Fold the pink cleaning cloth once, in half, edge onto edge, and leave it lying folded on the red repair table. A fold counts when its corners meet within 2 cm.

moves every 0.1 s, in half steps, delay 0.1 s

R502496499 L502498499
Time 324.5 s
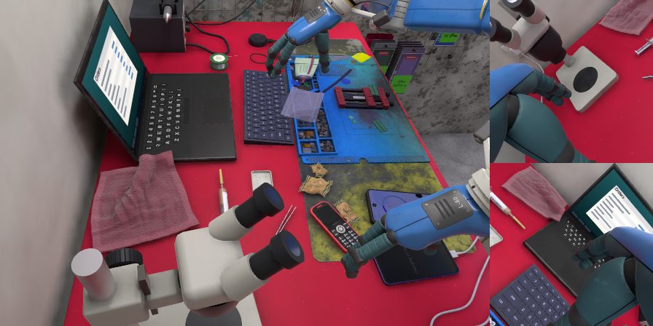C549 R535609413500600500402500480096t515488623i521606624m504606625e601604475 L553606304500600500598500520096t515512623i521394624m504394625e623586245

B505500500
B518500500
B533500500
R492504498 B541500500
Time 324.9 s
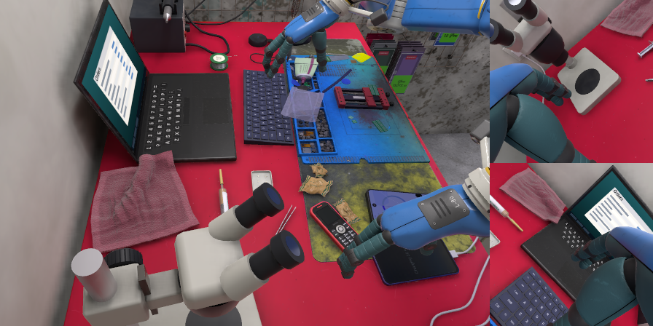C549 R531608412499600500402499480096t515488623i521606624m504606625e598604474 L550605304499600500598501520096t515512623i521394624m504394625e620586244

B536500500
B524500500
hold
hold
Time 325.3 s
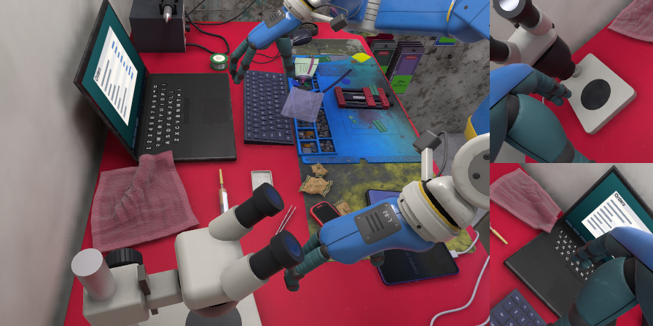C549 R516610409501600500402501480096t515488623i521606624m504606625e583604471 L535607301501600500598499520096t515512623i521394624m504394625e605586241

hold
hold
hold
hold
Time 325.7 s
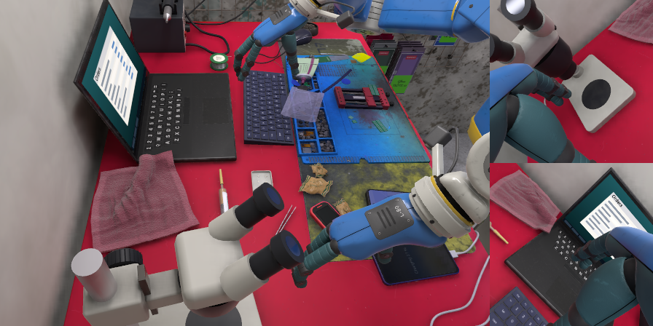C549 R518609409500600500402500480096t515488623i521606624m504606625e584604471 L536606301500600500598500520096t515512623i521394624m504394625e606586241

hold
L506494501
hold
hold
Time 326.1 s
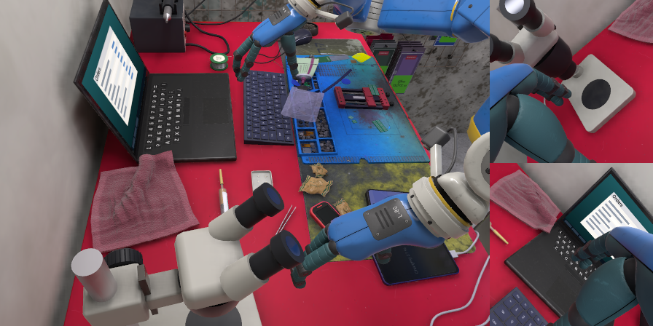C549 R517609409500600500402500480096t515488623i521606624m504606625e584604471 L536606301500600500598500520096t515512623i521394624m504394625e606586241

hold
R495500496500498500500t500510501i500490501m500489500 L496502508t500490501i500510501m500511500
R486502490500496500500t500512501i500488501m500488500 L491506518t500489501i500512501m500512500
R473508485500494500500t500513501i500487500m500488500 L480514531500498500500t500487501i500513500m500512500
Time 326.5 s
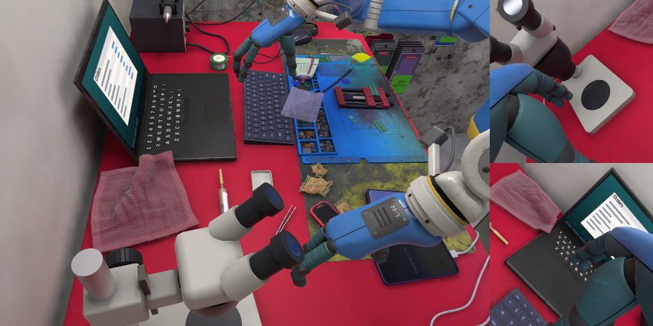C549 R517609409500600500402500479091t515494624i521599626m504600625e583604471 L536606302500600500598500520090t515506624i521401626m504400625e605587241

R465512480500492500500t500512500i500489500m500488500 L471518539t500488500i500511500m500512500
R454516475499490503500t500512500i500488500m500488500 L462526550500496500500t500488500i500512500m500512500
R447518471499488503500t500512500i500488500m500488500 L455530559499496503500t500488500i500512500m500512500
R441520470499486503500t500511500i500488500m500488500 L452534564499496503500t500489500i500512500m500512500
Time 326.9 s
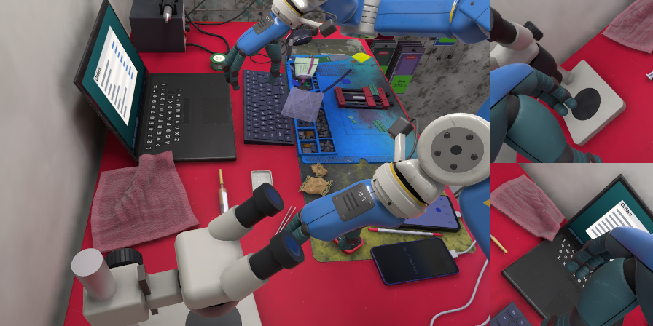C549 R509612405500600500404500473060t515509625i521583625m504584625e580605467 L529611310501600500598500522060t515491625i521417625m504416625e599589248

R441522470500486500500t500510500i500488500m500488500 L448534562499496503500t500490500i500512500m500512500
R443524469498486501500t500509500i500489500m500488500 L447534560t500491500i500511500m500512500
R443522469499488503500t500509500i500495500m500495500 L445534559501496502500t500491500i500505500m500505500
R444522470499488503500t500503500i500497500m500496500 L446536556t500497500i500503500m500504500
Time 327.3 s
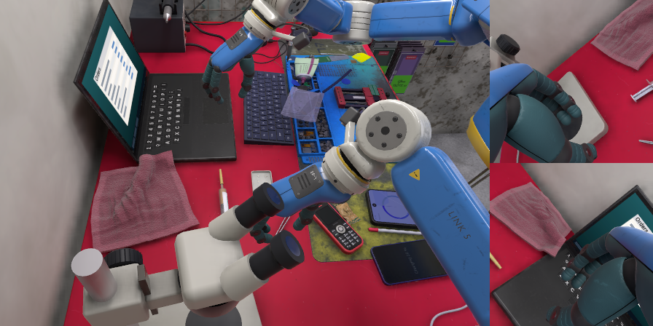C549 R497617398500600499407500464033t515521625i521569626m504570626e574606460 L518618323500600499597500524033t515479625i521431626m504431626e589592260

R444524470499488503500t500504500 L444536553499496503500t500496500
R445526469499486503500t500504499i500496499m500497499 L442536549t500496499i500505499m500503499
R444526470499486503500t500501500i500499500m500499500 L438536547499496503500t500497500i500501500m500501500
R445528469499486503500t500501500 L435538544e474498566
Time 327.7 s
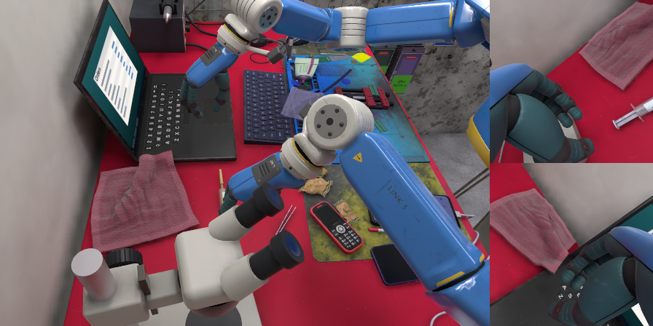C549 R484624392499600499411499455024t515527624i521565625m504567625e567606450 L505627334499600499596501527024t515473624i521435625m504434625e581594276

R445530469501488502500 L436538541501496502500
R447532471501488502500i500501500 L433538536501496504500i500499500
R448532473498488501500 L432538532501496504500
R454532475498488501500 L436534524
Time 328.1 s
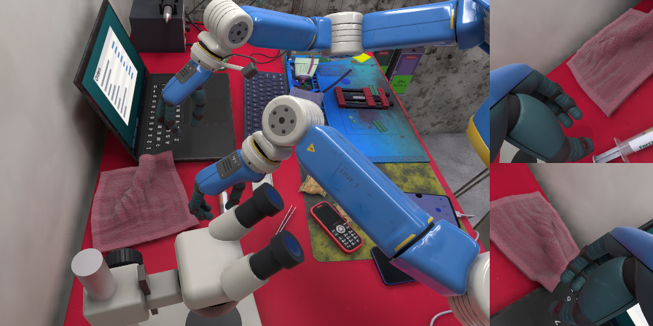C549 R474630387499600499414499448025t515527624i521567625m504567625e563605443 L493634341498600499596502529025t515473625i521434625m504433625e577593287

R461530478499490503500 L444530516501498502500
R470524481499492503500 L451524509501498502500
R477520487499492503500 L460520505
R483516490501494502500 L471512503499498503500
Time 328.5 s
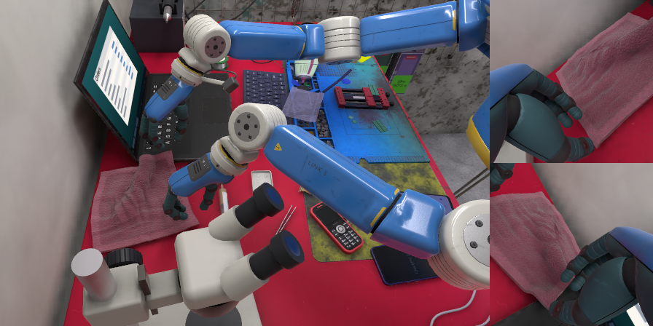C549 R466636383498600498418498443025t515527624i521567625m504567625e559604435 L482641345498600499595502531025t515473625i521433625m504433625e575592301

R490512492501496502500 L479508502
R497504495 L490502500
hold
hold
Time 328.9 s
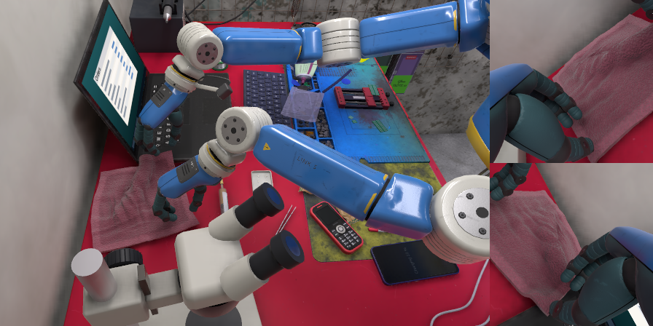C549 R464639382498600499420497440025t515527624i521567625m504567625e558603431 L477643345498600499595503531025t515473625i521433625m504433625e574591309

hold
hold
hold
hold
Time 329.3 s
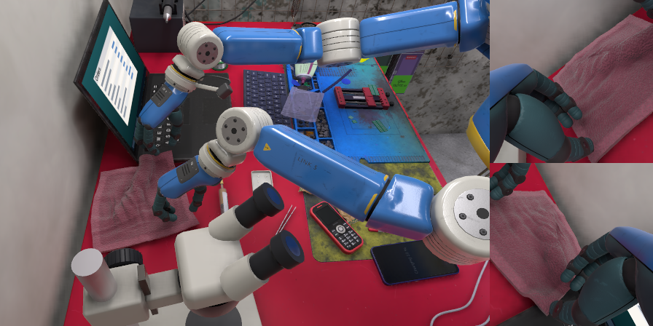C549 R464639382498600498420497441025t515527624i521567625m504567625e558603431 L477643345497600499595503531025t515473625i521433625m504433625e574591308

R505494497 L505494497
hold
L505494497
hold
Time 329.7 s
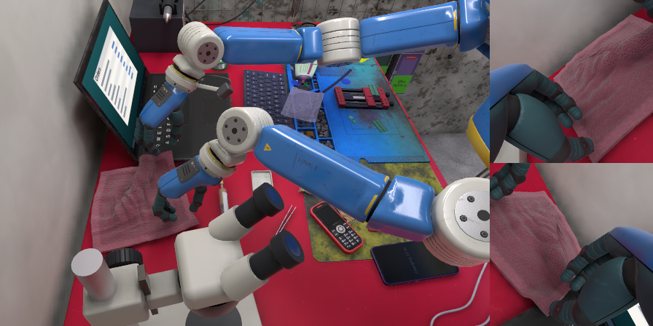C549 R464638382498600498420497441025t515527624i521567625m504567625e558603431 L478642345497600499595503531025t515473625i521433625m504433625e574591308

R503496501
hold
L503502498
L503518498
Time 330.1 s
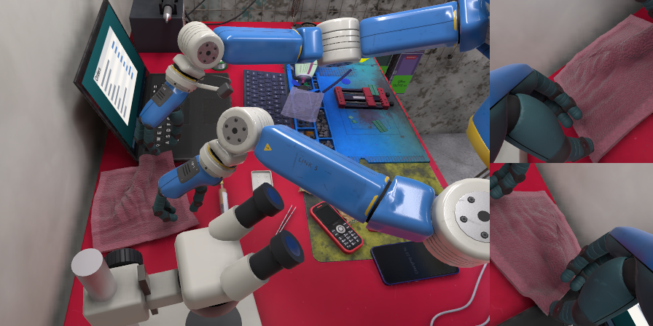C549 R464638382498600499420497441025t515527624i521567625m504567625e558603431 L478642345497600499595503531025t515473625i521433625m504433625e574591307

L502532496502502499500
L502536499
L502530499
L504524499
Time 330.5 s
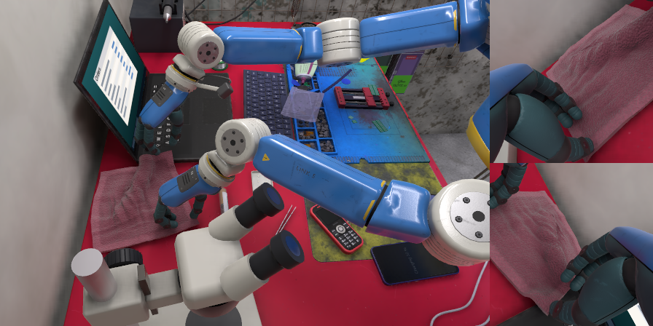C549 R464638382498600499420497441025t515527624i521567625m504567625e558603431 L478648345498600500595502531025t515473625i521433625m504433625e575593309

L503516498
hold
R501498497 L502510496
Lt500501500
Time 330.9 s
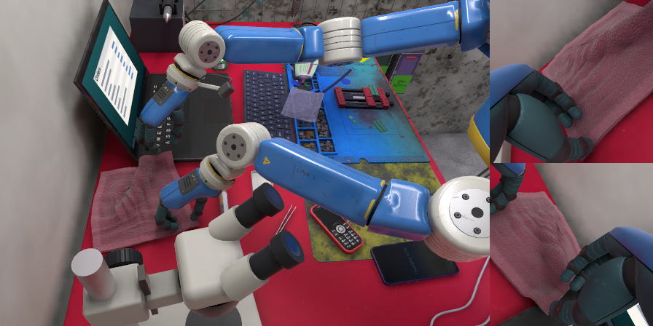C549 R464638382497600498420497441025t515527624i521567625m504567625e558603431 L478650345497600500595503530024t515473625i521433625m504433625e575594311

hold
hold
R503498493 L506510491
R505500487 L510510486
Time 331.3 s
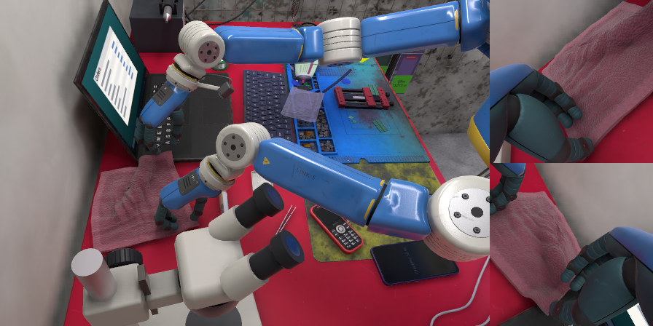C549 R464638382497600498420497441025t515527624i521567625m504567625e558603431 L478650345498600500595502530025t515473624i521433625m504433625e575594311

R510500476 L513510477
R513502469500502500500 L516510467
R513504462 L519510460t497502500m499499500
R510508462 L520510458t497503500
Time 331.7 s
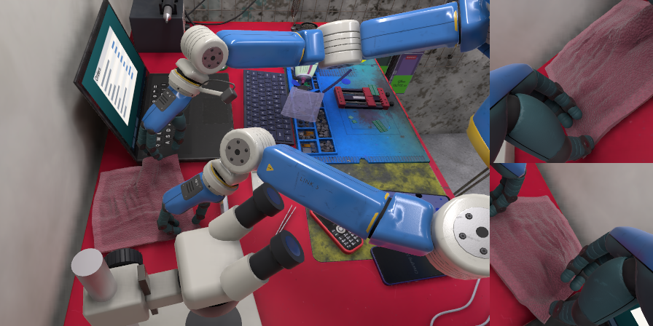C549 R466638378498600498419497441025t515527624i521567625m504567625e558604430 L479650342497600500595503530023t517472624i521433625m504434625e576596305

R506508467 L517510462t496503500
R502508477502502499500 L515508468499500498500
R500506486 L511508478t496503501
Lt497503501
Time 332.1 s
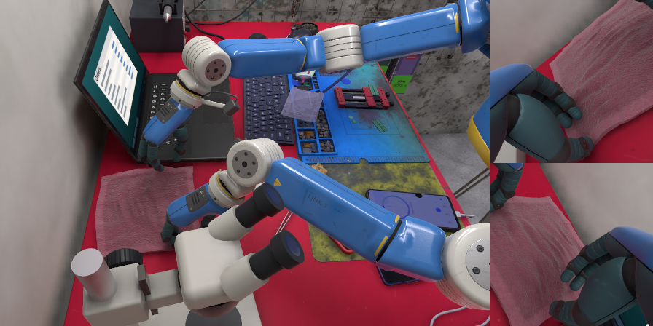C549 R467640372498600499419498442025t515527624i521567625m504567625e558605427 L482650336497600500595503530024t516472624i521433625m504433625e577598297

Lt497504501m500499500
Lm501499501
hold
hold
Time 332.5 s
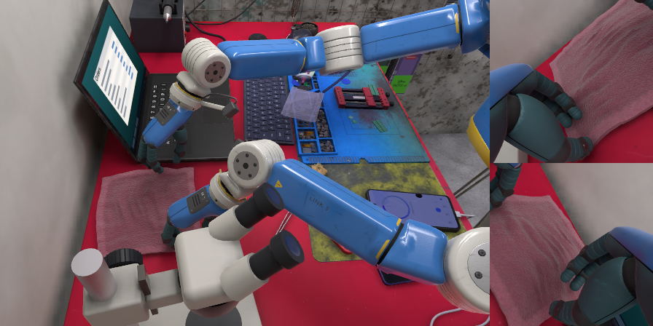C549 R467641372498600499419498442025t515527624i521567625m504567625e558605427 L482650336497600500595503530024t515472624i521433625m504433625e577599296

hold
R499500498 Lt497504501
hold
hold
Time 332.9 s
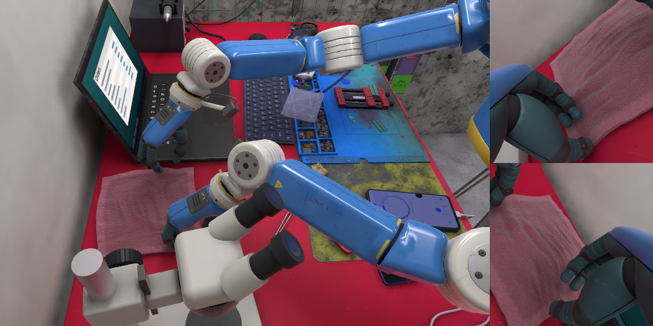C549 R467641372498600499418498442025t515527624i521567625m504567625e558605426 L482650336497600500595503530024t515473624i521433625m505433625e577599296

R501498497 L504510495t498505501
hold
Li501499500m499500500
R504502499
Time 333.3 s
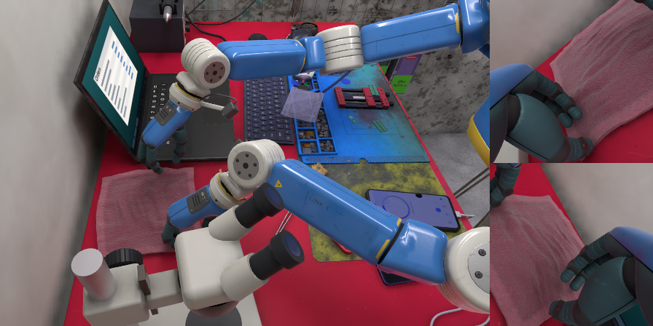C549 R467641372498600499419498442025t515527624i521567625m504567625e558605426 L482650336497600500595503530024t515473624i521433625m504433625e577598296

R513508501500504500500
R522514504500506500500 Li500499501
R527518504500508500500
R525524505500508500500
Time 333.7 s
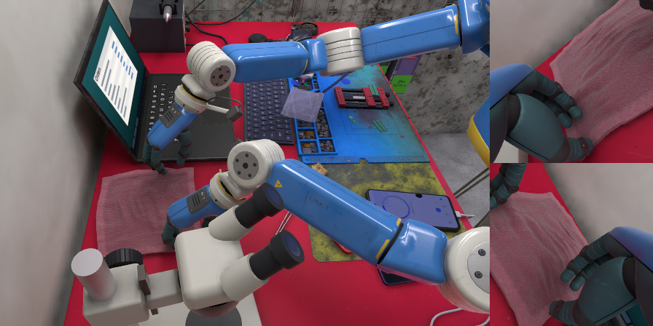C549 R469643373498600499417498444025t515527624i521567625m504567625e559607428 L482650336497600500595502530024t515473624i522433626m504433625e577598296

R521528503499508498500
R514528503500508500500 Lt498506501i499499500
R510528500500508500500
R506524498500506500500 Lm501499501
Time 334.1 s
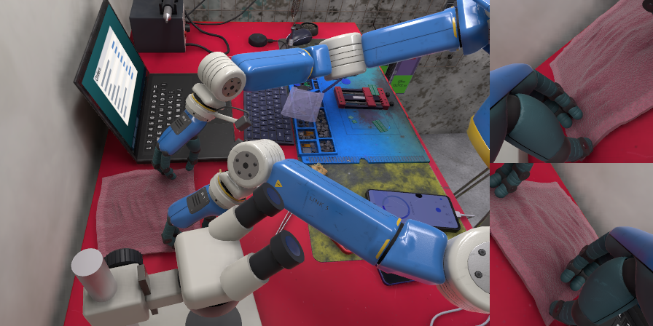C549 R473648374498600499414498449025t515527624i521567625m504567625e563612432 L482650336497600500595503530024t514473625i521433626m504433625e577598296

R503522498500504500500 Lt499506501
R503520498 Lt499506500
R502520499
Rt501499500
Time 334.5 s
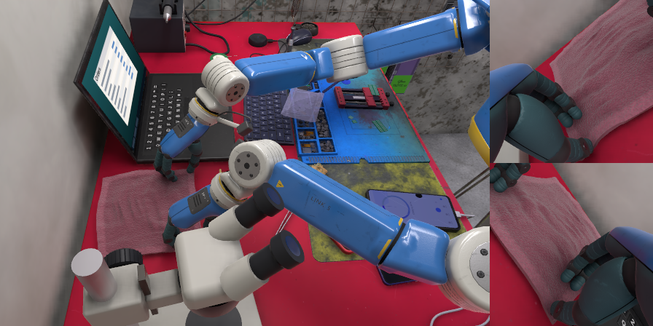C549 R473650373497600498413497451025t514527624i521567625m504567625e564614432 L483650336497600500595503530026t514474624i521433626m505433626e577599296

Lt500505501m499500500
Rt502499501 Li500500499
R502520499499502498500t502500501i500497500m500498500 Lt500503501i500504500m500503500
R502518499t501503500i500495500m500495500 Lt501497501i500505500m500505500
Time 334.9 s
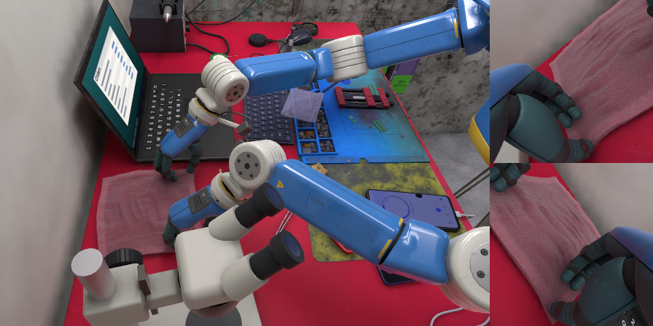C549 R473650373497600499413497451025t514527624i521567625m504567625e563614431 L483650336497600500595503530026t514474624i521433625m504433625e577599296

R502514499t501505500i500495500 L501508494t501496500m500506500
R502512499i500494500m500495500 Lt500495500i500506500m500506500
R500510500t502500500i500494500m500495500 L499508496t500494500i500506500m500506500
Ri500494500m500495500 Li500506500m500506500
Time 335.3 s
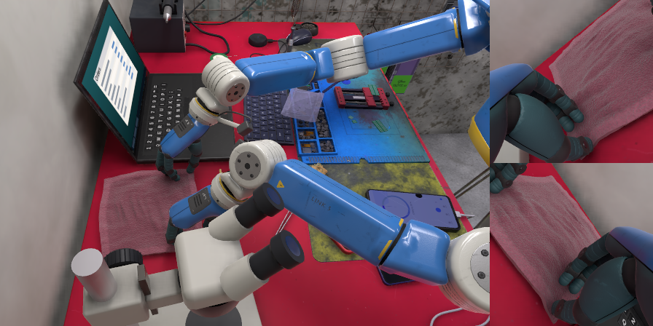C549 R474650373498600498412497452017t513529624i521561626m504561625e564614432 L483650336497600500595503530017t515472625i521439626m504440626e577599296

R500508500i500493500m500495500 Lt500493500i500507500m500506500
Ri500493499m500495500 L499506496t501492499i500507499m500506499
Ri500492499m500495500 Lt501492499i500508499m500506499
Ri500493499m500495500 L502506496t500496499i500507499m500506499
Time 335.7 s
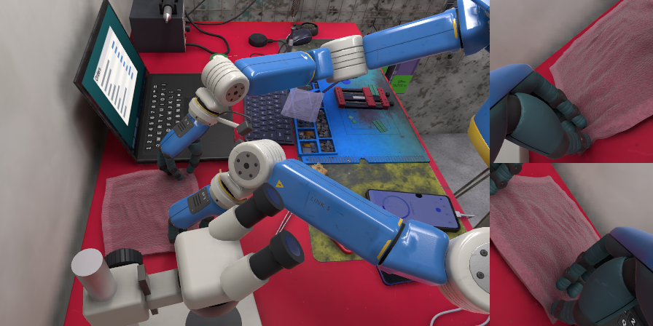C549 R473650373497600498412497452012t514528624i521554626m504556625e564614432 L483650335498600500595502530005t515466625i521447626m504446626e577598296

R502506499i500494499m500495500 L502504496i500506499m500505500
Rm500494499 Lt500496499i500503499m500501500
Rm500494500 Lt501490497i499506497m500502498
R503506501t501506499i499497499m500499499 Lt501483495i499510496m500504497
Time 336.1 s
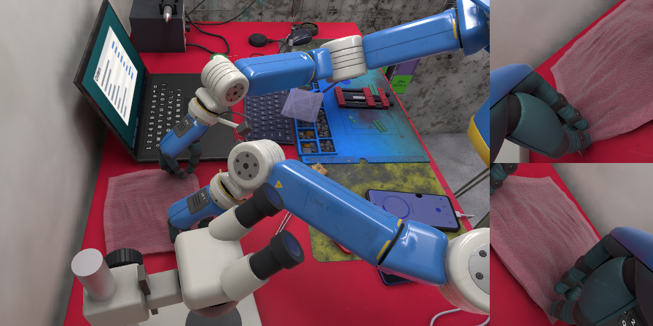C549 R473650373497600498412497452007t514527624i522548625m504550625e564614432 L482650335497600500595503530001t515466625i521450625m504450626e577598295

Rt502513497i499493497m500498498 Lt502480493i498512495m501505497
Rt502518495i498490495m500496497 Lt502480493
Rt502516496i499491496 Lt502480493
hold
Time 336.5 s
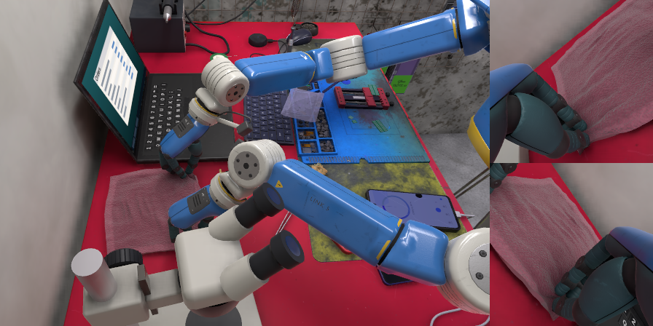C549 R473650373498600498412497452001t514532624i520547624m504548624e564614432 L482650336498600500595502530000t514465625i519451625m505450624e577599296

Rt502515496
Rt502516496i498490496
Rt501516495m501496498
hold
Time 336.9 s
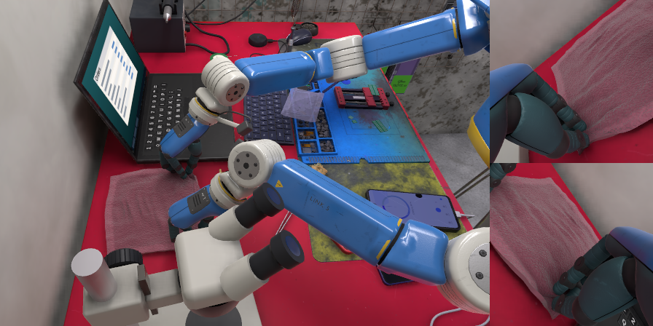C549 R473650373498600498412497452000t515532624i523546624m504548624e564614432 L483650336498600500595502530000t514465625i519451625m505450624e577599296

Rt501517495m501495499
R503502501 L502500496498500501500
R506492501499500503500 L507490496498504504500
R512478504497502507500 L512476497497508507500
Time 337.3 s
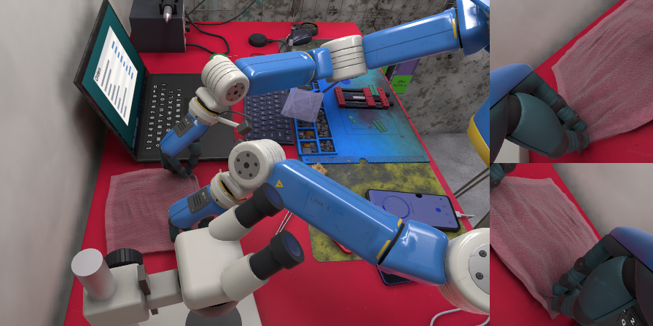C549 R474650373497600498412497452000t515532624i523545624m505547625e564614432 L483650336497600499595503530000t514465625i519451625m505450624e577599295

R521458505495504511500m500495497 L523456499498512511500
R532446508495504513500t502513496 L533446502497514514500
R542446508495504513500i497494497 L542446505497516517500
R544456509495504513500 L543454507496516515500
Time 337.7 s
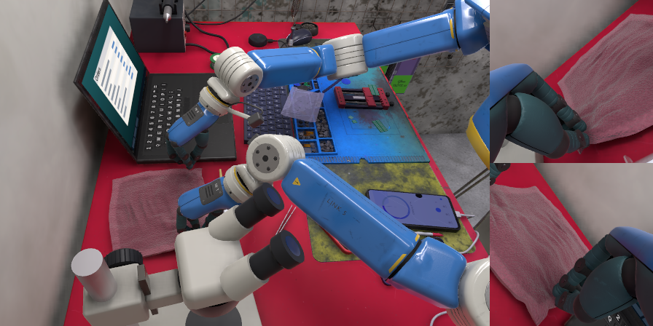C549 R477642375490599495412489454000t514538623i522543623m505545624e566616437 L487642336489599498597511522000t514465625i519451625m505450625e579599287

R529472504 L531472503498510508500
Ri499496498m500501499 L514488500499504503500
R502496499
hold
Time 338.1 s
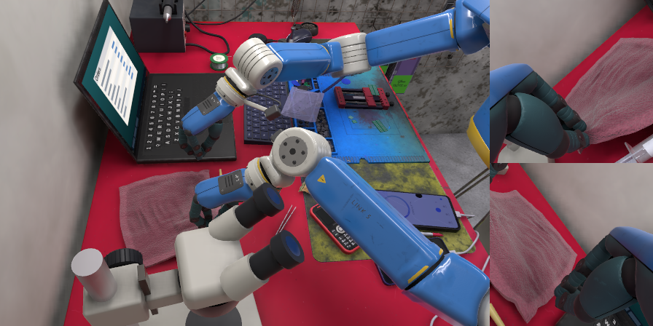C549 R482638376485599493412484456000t513537623i520544623m505546624e570618443 L491638336484599497597517516000t514465625i519451625m505450625e581600280

Rt502505498i501501500m499501500
Rt502499500i501505501m499502501
Ri501505501
hold
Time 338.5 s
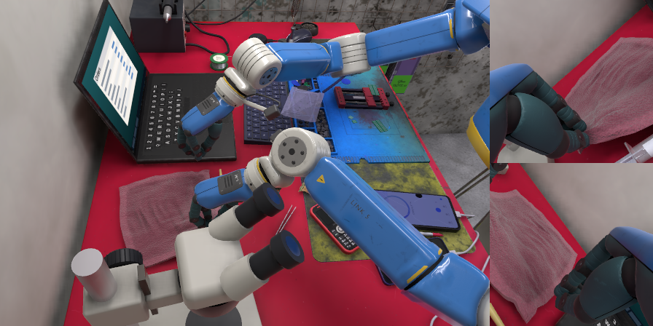C549 R482638376486599493412484456000t513536623i521545624m504548624e570618443 L491638336484599497597516516000t514465625i519451625m505450625e581600280

R504500495501500497500t501500500i501506502m500502501
R505506489503500493500t501496500i501512502m500509501
R506514484505502489500t501492501i501517503m500515501
R505520482508502487500t501491501i500518501m500512500
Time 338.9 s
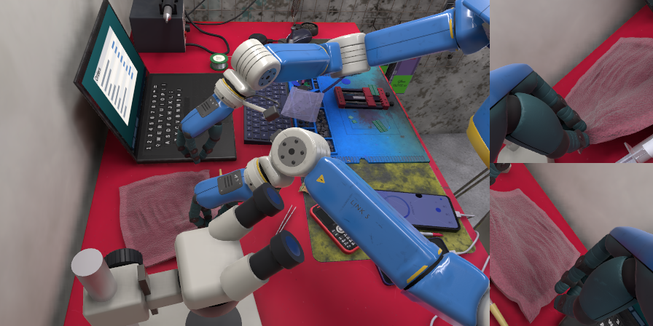C549 R482639375488599494411487456005t514534624i521552626m504554625e570617442 L491638337484599497597516516000t514465625i519451625m505450625e581600280

R504522485508502487500i500512499m500510500
R503516491505502489500
R504510495503500493500
R503504498502500496500t501500500i499500500
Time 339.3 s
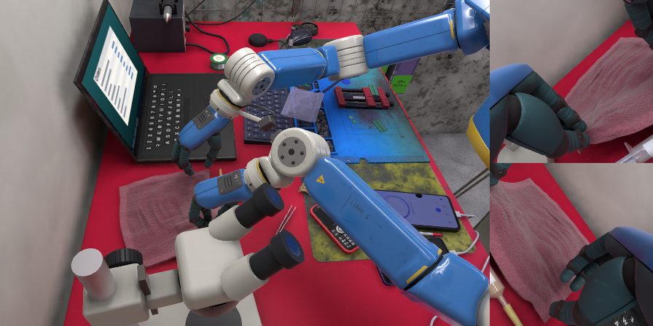C549 R483643372497600498410496457025t515526624i522567625m504566625e567616438 L491638336484599497597516516000t514465625i519451625m505450625e581600280

hold
hold
hold
hold
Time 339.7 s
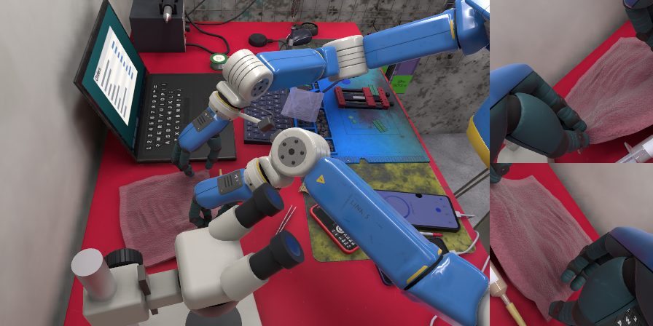C549 R483644372498600499410498457026t515526624i521567625m504567625e567616437 L491638336484599497597516516000t514465625i519451625m505450625e581600280

hold
R503494501
hold
hold
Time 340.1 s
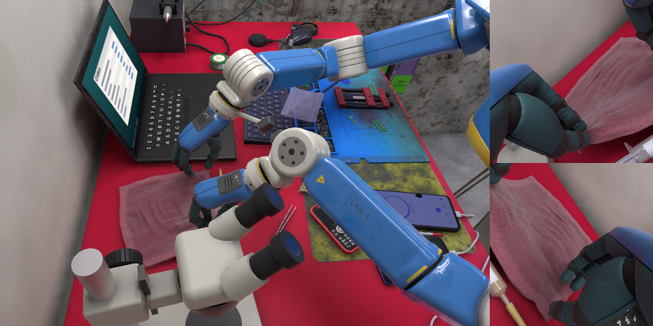C549 R483644372498600499410498457026t515526624i521567625m504567625e567616437 L491638336484599497597516516000t514465625i519451625m505450625e581600280

hold
R502506499
R499524498
R499534498
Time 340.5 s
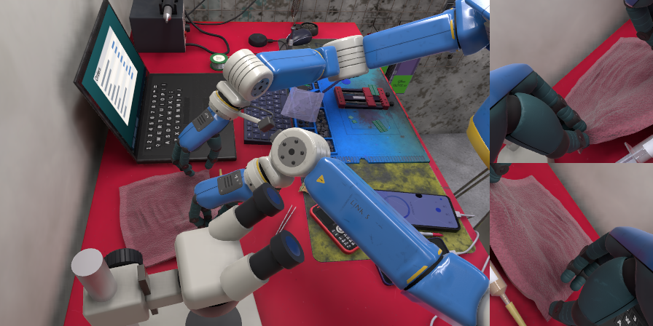C549 R483645372498600499410497457026t515526624i521567625m504567625e567616437 L491638336484599497597516516000t514465625i519451625m505450625e581600280

R502532499
R502520499498500501500
hold
R503504498
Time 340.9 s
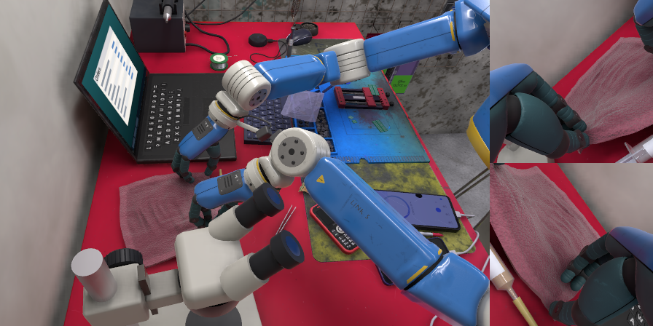C549 R483650372497600499410497457025t515526624i521567625m504567625e568618436 L491638336484599497597517516000t514465625i519451625m505450625e581600280

hold
hold
R502504499t500501500
Rt500505500i501495500m500495500
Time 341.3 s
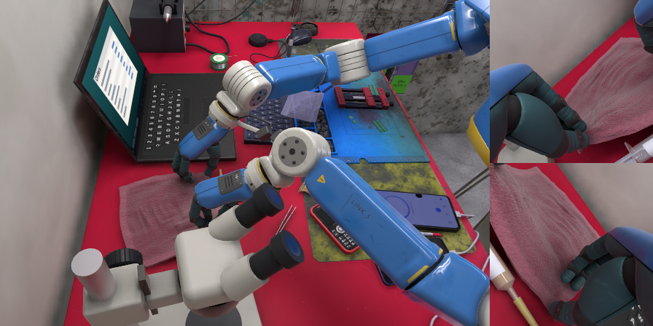C549 R483650372497600498410497457025t515526624i521567625m504567625e568618436 L491638336484599497597517516000t514465625i519451625m505450625e581600280

hold
Rt500505500i500495500m500495500
R502504499t500505500i500495500m500495500
Rt500506500i500495500m500495500
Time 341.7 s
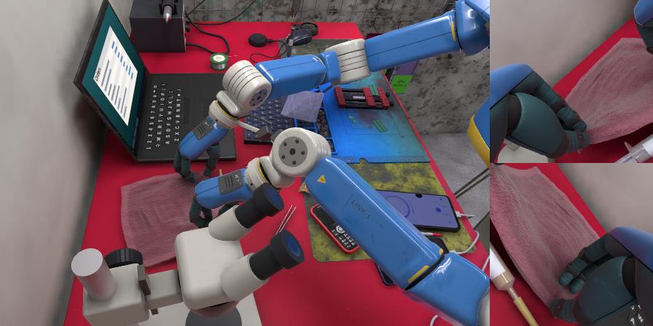C549 R483650372497600498410497457017t515529625i521561625m504562625e568618436 L491638336484599497597517516000t514465625i519451625m505450625e581600280

Rt500506500i500495500m500495500
Rt500507500i500495500m500495500
R502502499t501507499i500494500m500495500
Rt501508499i500494500m500494500
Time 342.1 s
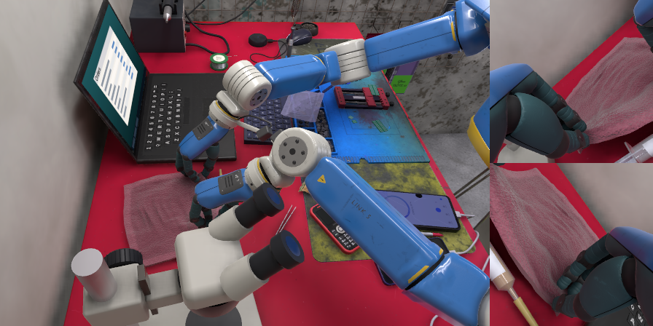C549 R483650372497600498410497457007t515534625i521556626m504556626e568618436 L491638336484599497597517516000t514466625i519451625m505450625e581600280

R502504499t500502499i500493499m500494500
Rt500501499i500492498m500494499
Rt500505499i499494498m500498499
Rt501512497i498492497m501497498
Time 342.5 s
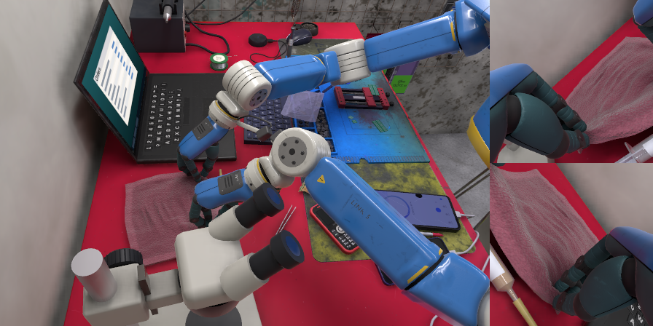C549 R483650372497600498410497457001t515535625i522551626m504551626e568618436 L491638336484599497597516516000t513466625i519451625m505450625e581600280

Rt502518494i498489495m501496497
Rt502520493i499487495m501495497
hold
hold
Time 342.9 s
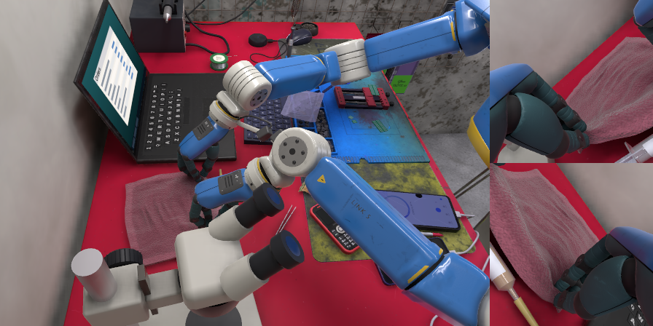C549 R483650372497600498410497457000t515537625i523552626m505550625e568619437 L491638336484599497597517516000t513466625i519451625m505450625e581600280

hold
Ri497487495
R502502499
R501492502499498503500 L502496499
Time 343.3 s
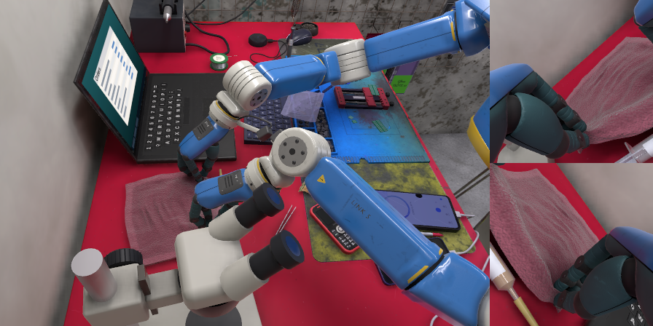C549 R483650372497600498410497457000t515537625i523551626m505550625e568619437 L491638336484599497597517516000t513466625i519451625m505450625e581600280

R502478503497496507500 L504494499501498502500
R502456506493494512500 L504492499499496503500
R501438509492492517500 L507490500499496503500
R501438512492494517500 L508490502499496503500
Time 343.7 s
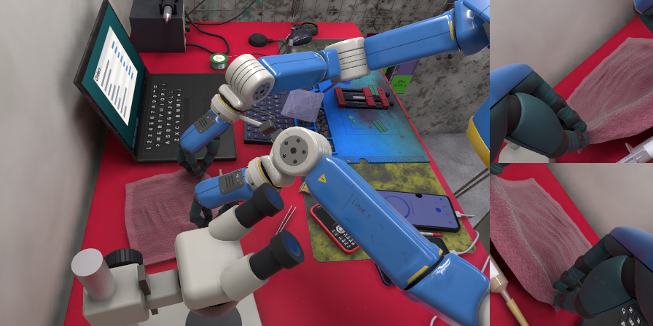C549 R482645373492600495411491454000t515537625i523551626m505550625e569618439 L491637336483598497597517517000t513466625i519451625m505450625e581600280

R501452509493494514500 L507492500499496503500
R502470506
hold
hold
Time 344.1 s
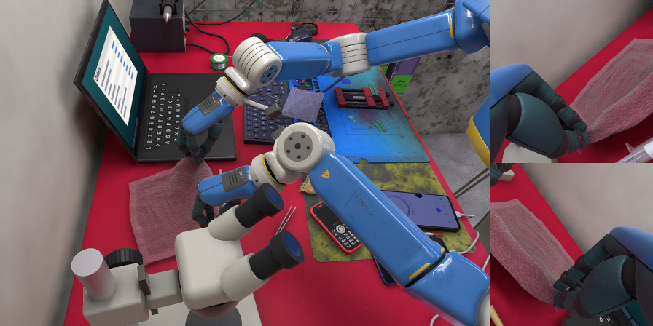C549 R482637375484598491414482452000t515538625i523551626m505550625e570618443 L492636337482598496596519519000t513466625i519451625m505450625e581600280

R502496499
hold
R498496497 L499496498
R488496493498498504500 L491496494499500503500
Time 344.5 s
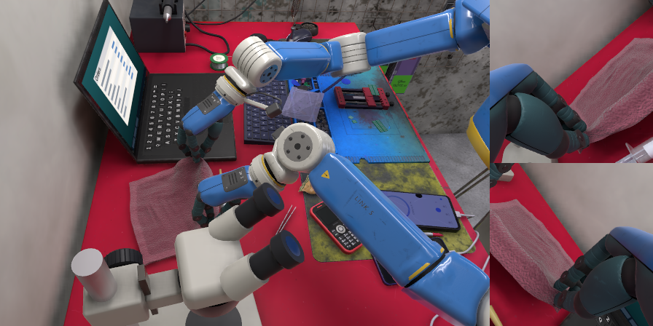C549 R482637375484598491414482452000t515538625i523551626m505550625e570618443 L492636337482598496596519519000t513466625i519451625m505450625e581600280

R476496490497498507500 L479496490499498506500
R461500485496496508500 L467500486498496508500
R452502482496496508500 L458502485497496509500m500505498
R449506481494496509500 L454508483498496511500
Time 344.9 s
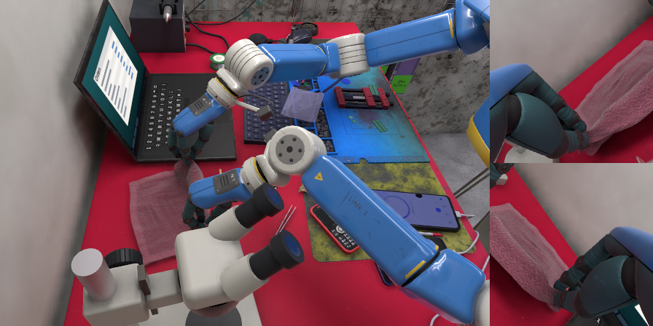C549 R476637372481597489416478451000t515538625i523551626m505550625e569617441 L487636335478597495595522521000t513466625i519451625m505450625e581600281

R450508480495496511500 L456512481498496511500
R450516480495496511500 L459518482498496511500
R454518483495496511500 L464520486498496511500
R463522484494496509500 L471522489498496508500
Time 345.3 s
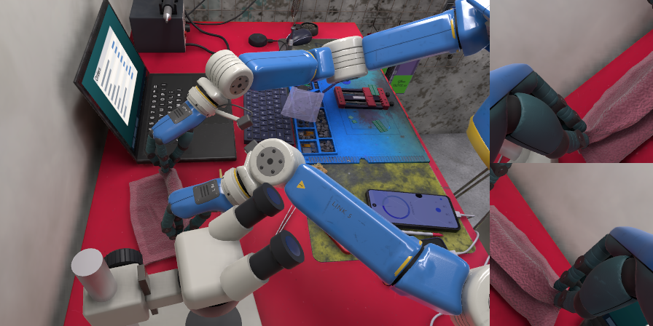C549 R465640369476596485419471449000t515538625i523551626m505550625e565615434 L478640331472596493593529523000t513466625i519451625m505450625e580600286

R472518487496496508500 L480522492498496508500
R483516492497498507500 L488516493
R492510496t502517494i497489495 L495512496t503481494i501510496m500503498
R499504498t501507497i498501499m499504499 L499504496499500503500t503491497i502499500m500496500
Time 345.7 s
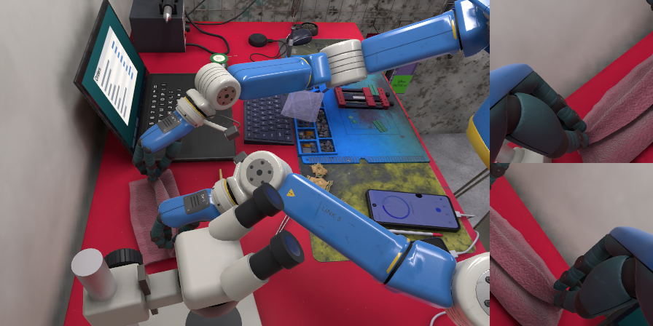C549 R460644367471594482421466449000t515538625i523551626m505550625e564615429 L473644330468594491591533524000t513466625i519451625m505450625e579602289

Rt501493500i499511501m499512500 Lt502504499i502487501m500485500
Rt501485500i499511499m500516500 Lt501510499i501480500
Rt501484501i499515499m500514501 Lt501512500i500481499m500487500
Rt500491500i499510499 Lt500508500i500489499m500492500
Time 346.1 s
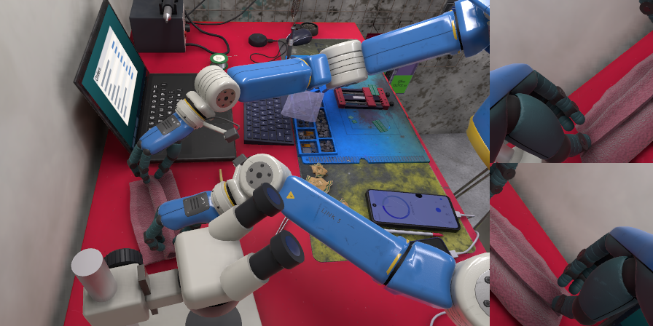C549 R459645367471594481421466449018t515530624i521562626m504564625e564615429 L473645330467594491591534524019t515471624i521437626m504437625e580602290

Rm500503500 Lt500503500i500497500
Ri500501500
hold
hold
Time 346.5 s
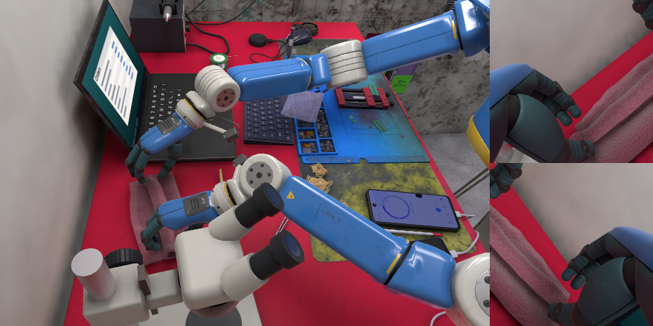C549 R459645367471594482421466449030t515524624i521569625m504569625e564615429 L473645330467594491591534524031t515476624i521431625m504431625e580602290

hold
R493496493 L491496497
R483496490 L481496493502498499500
R474494486 L474494491
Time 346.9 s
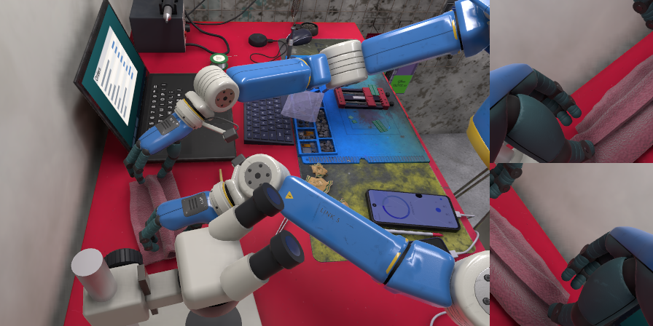C549 R458645366471594482421466449030t515524624i521569625m504569625e563615428 L472644329467594491591534524031t515476624i521431625m504431625e579602290

R473492489 L473494489
R473488489 L473488489
R476484490 L476484490
R483476492500500500500 L483476492
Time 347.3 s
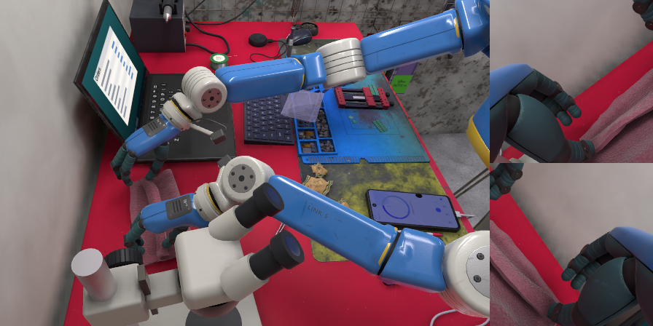C549 R452644364471594482421466449030t515524624i521569625m504569625e560610422 L466644327468594491591533525031t515476624i521431625m504431625e577599295

R492468496t500494500i500507500m500507500 L491470494t500506500i500493500m500493500
R507460503t500485500i500515500m500515500 L506462501t500514500i500485500m500485500e498482489
R521456510 L521454510e499486477
R541456521 L542454520e503492464
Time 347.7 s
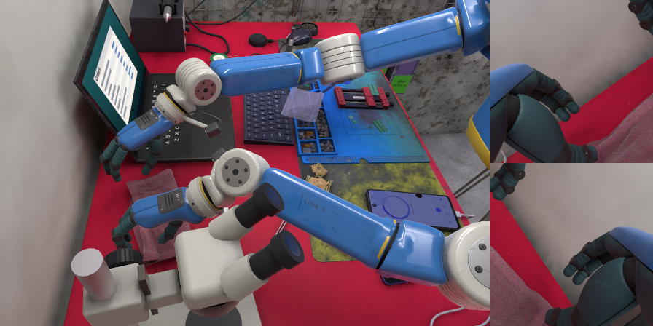C549 R452637364471594481421466449055t515512624i521582625m504582625e558607422 L465637328467594491591534525054t515487624i521418625m504418625e576595294

R557456531t500497500 L559456530e507500461
R573462540 L573464540
R584470545 L581470544
R586480545 L585478544500500500500
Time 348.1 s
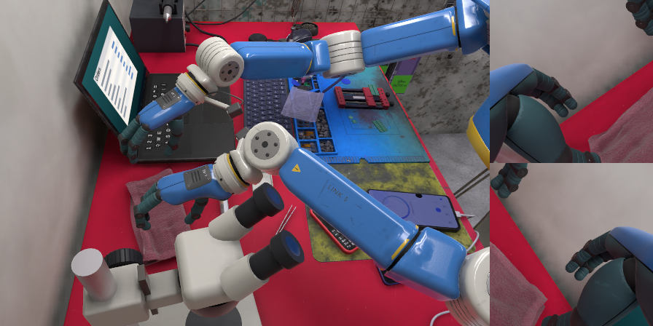C549 R462630370471594482421466449060t515509624i521584625m504584625e562611433 L476631334467594491591534525059t515490624i521416625m504416625e577595288

R584484542 L584484542
R574490534 L572490536
R558494526 L557494527
R534498515499498498500 L534496515
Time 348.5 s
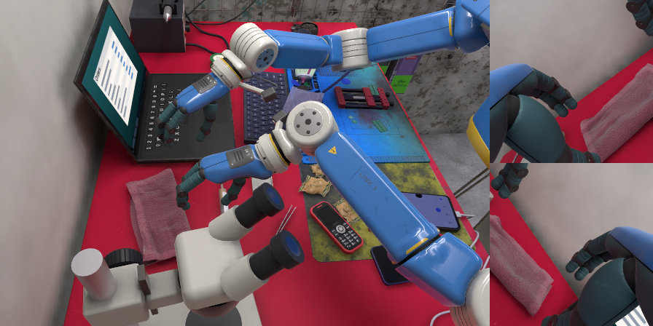C549 R479628379471594482421466449060t515509624i521584625m504584625e573617449 L492628342467594491591534525059t515490624i521416625m504416625e580600284

hold
hold
hold
hold
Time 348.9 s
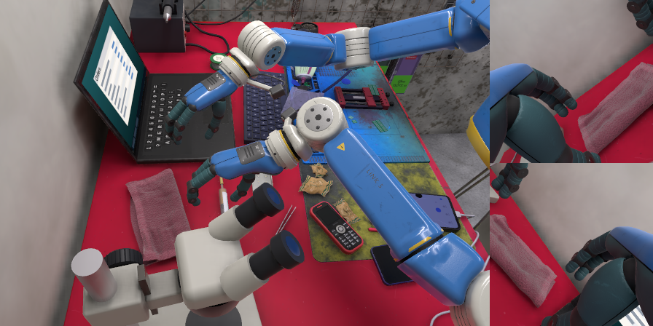C549 R480628380472594481422466448060t515509624i521584625m504584625e574618450 L494628343467594491591534525059t515490624i521416625m504416625e580600284

hold
hold
hold
hold
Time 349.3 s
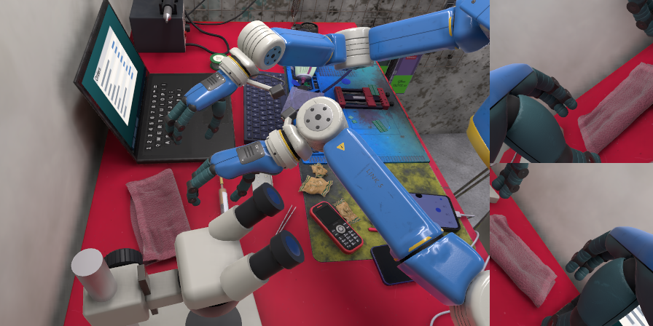C549 R480628380472594481422466448060t515509624i521584625m504584625e574618450 L494628343467594491591534525059t515490624i521416625m504416625e580600284

hold
hold
hold
hold
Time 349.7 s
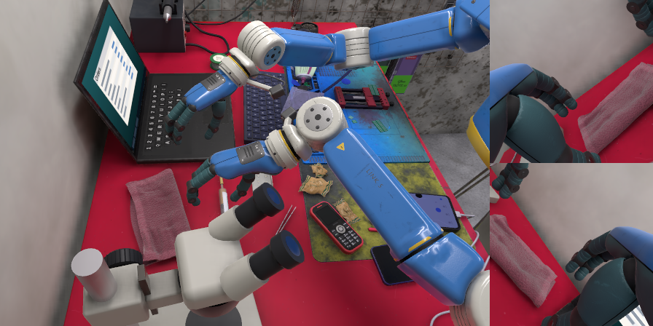C549 R480628380472594481422466448060t515509624i521584625m504584625e574618450 L494628343467594491591534525059t515490624i521416625m504416625e580600284

hold
hold
hold
hold
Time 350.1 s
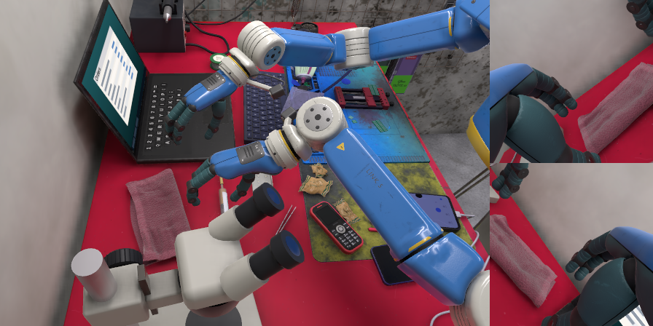C549 R480628380472594481422466448060t515509624i521584625m504584625e574618450 L494628343467594491591534525059t515490624i521416625m504416625e580600284

hold
hold
hold
hold
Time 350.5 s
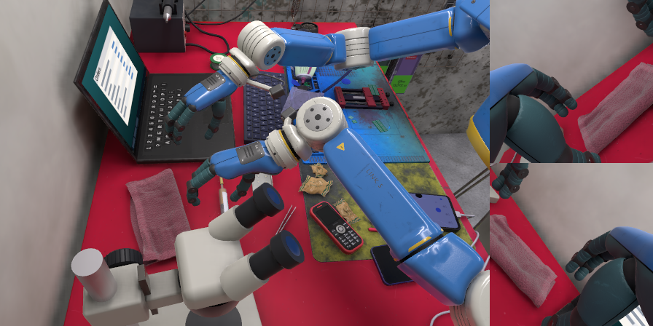C549 R480628380472594481422466448060t515509624i521584625m504584625e574618450 L494628343467594491591534525059t515490624i521416625m504416625e580600284

done
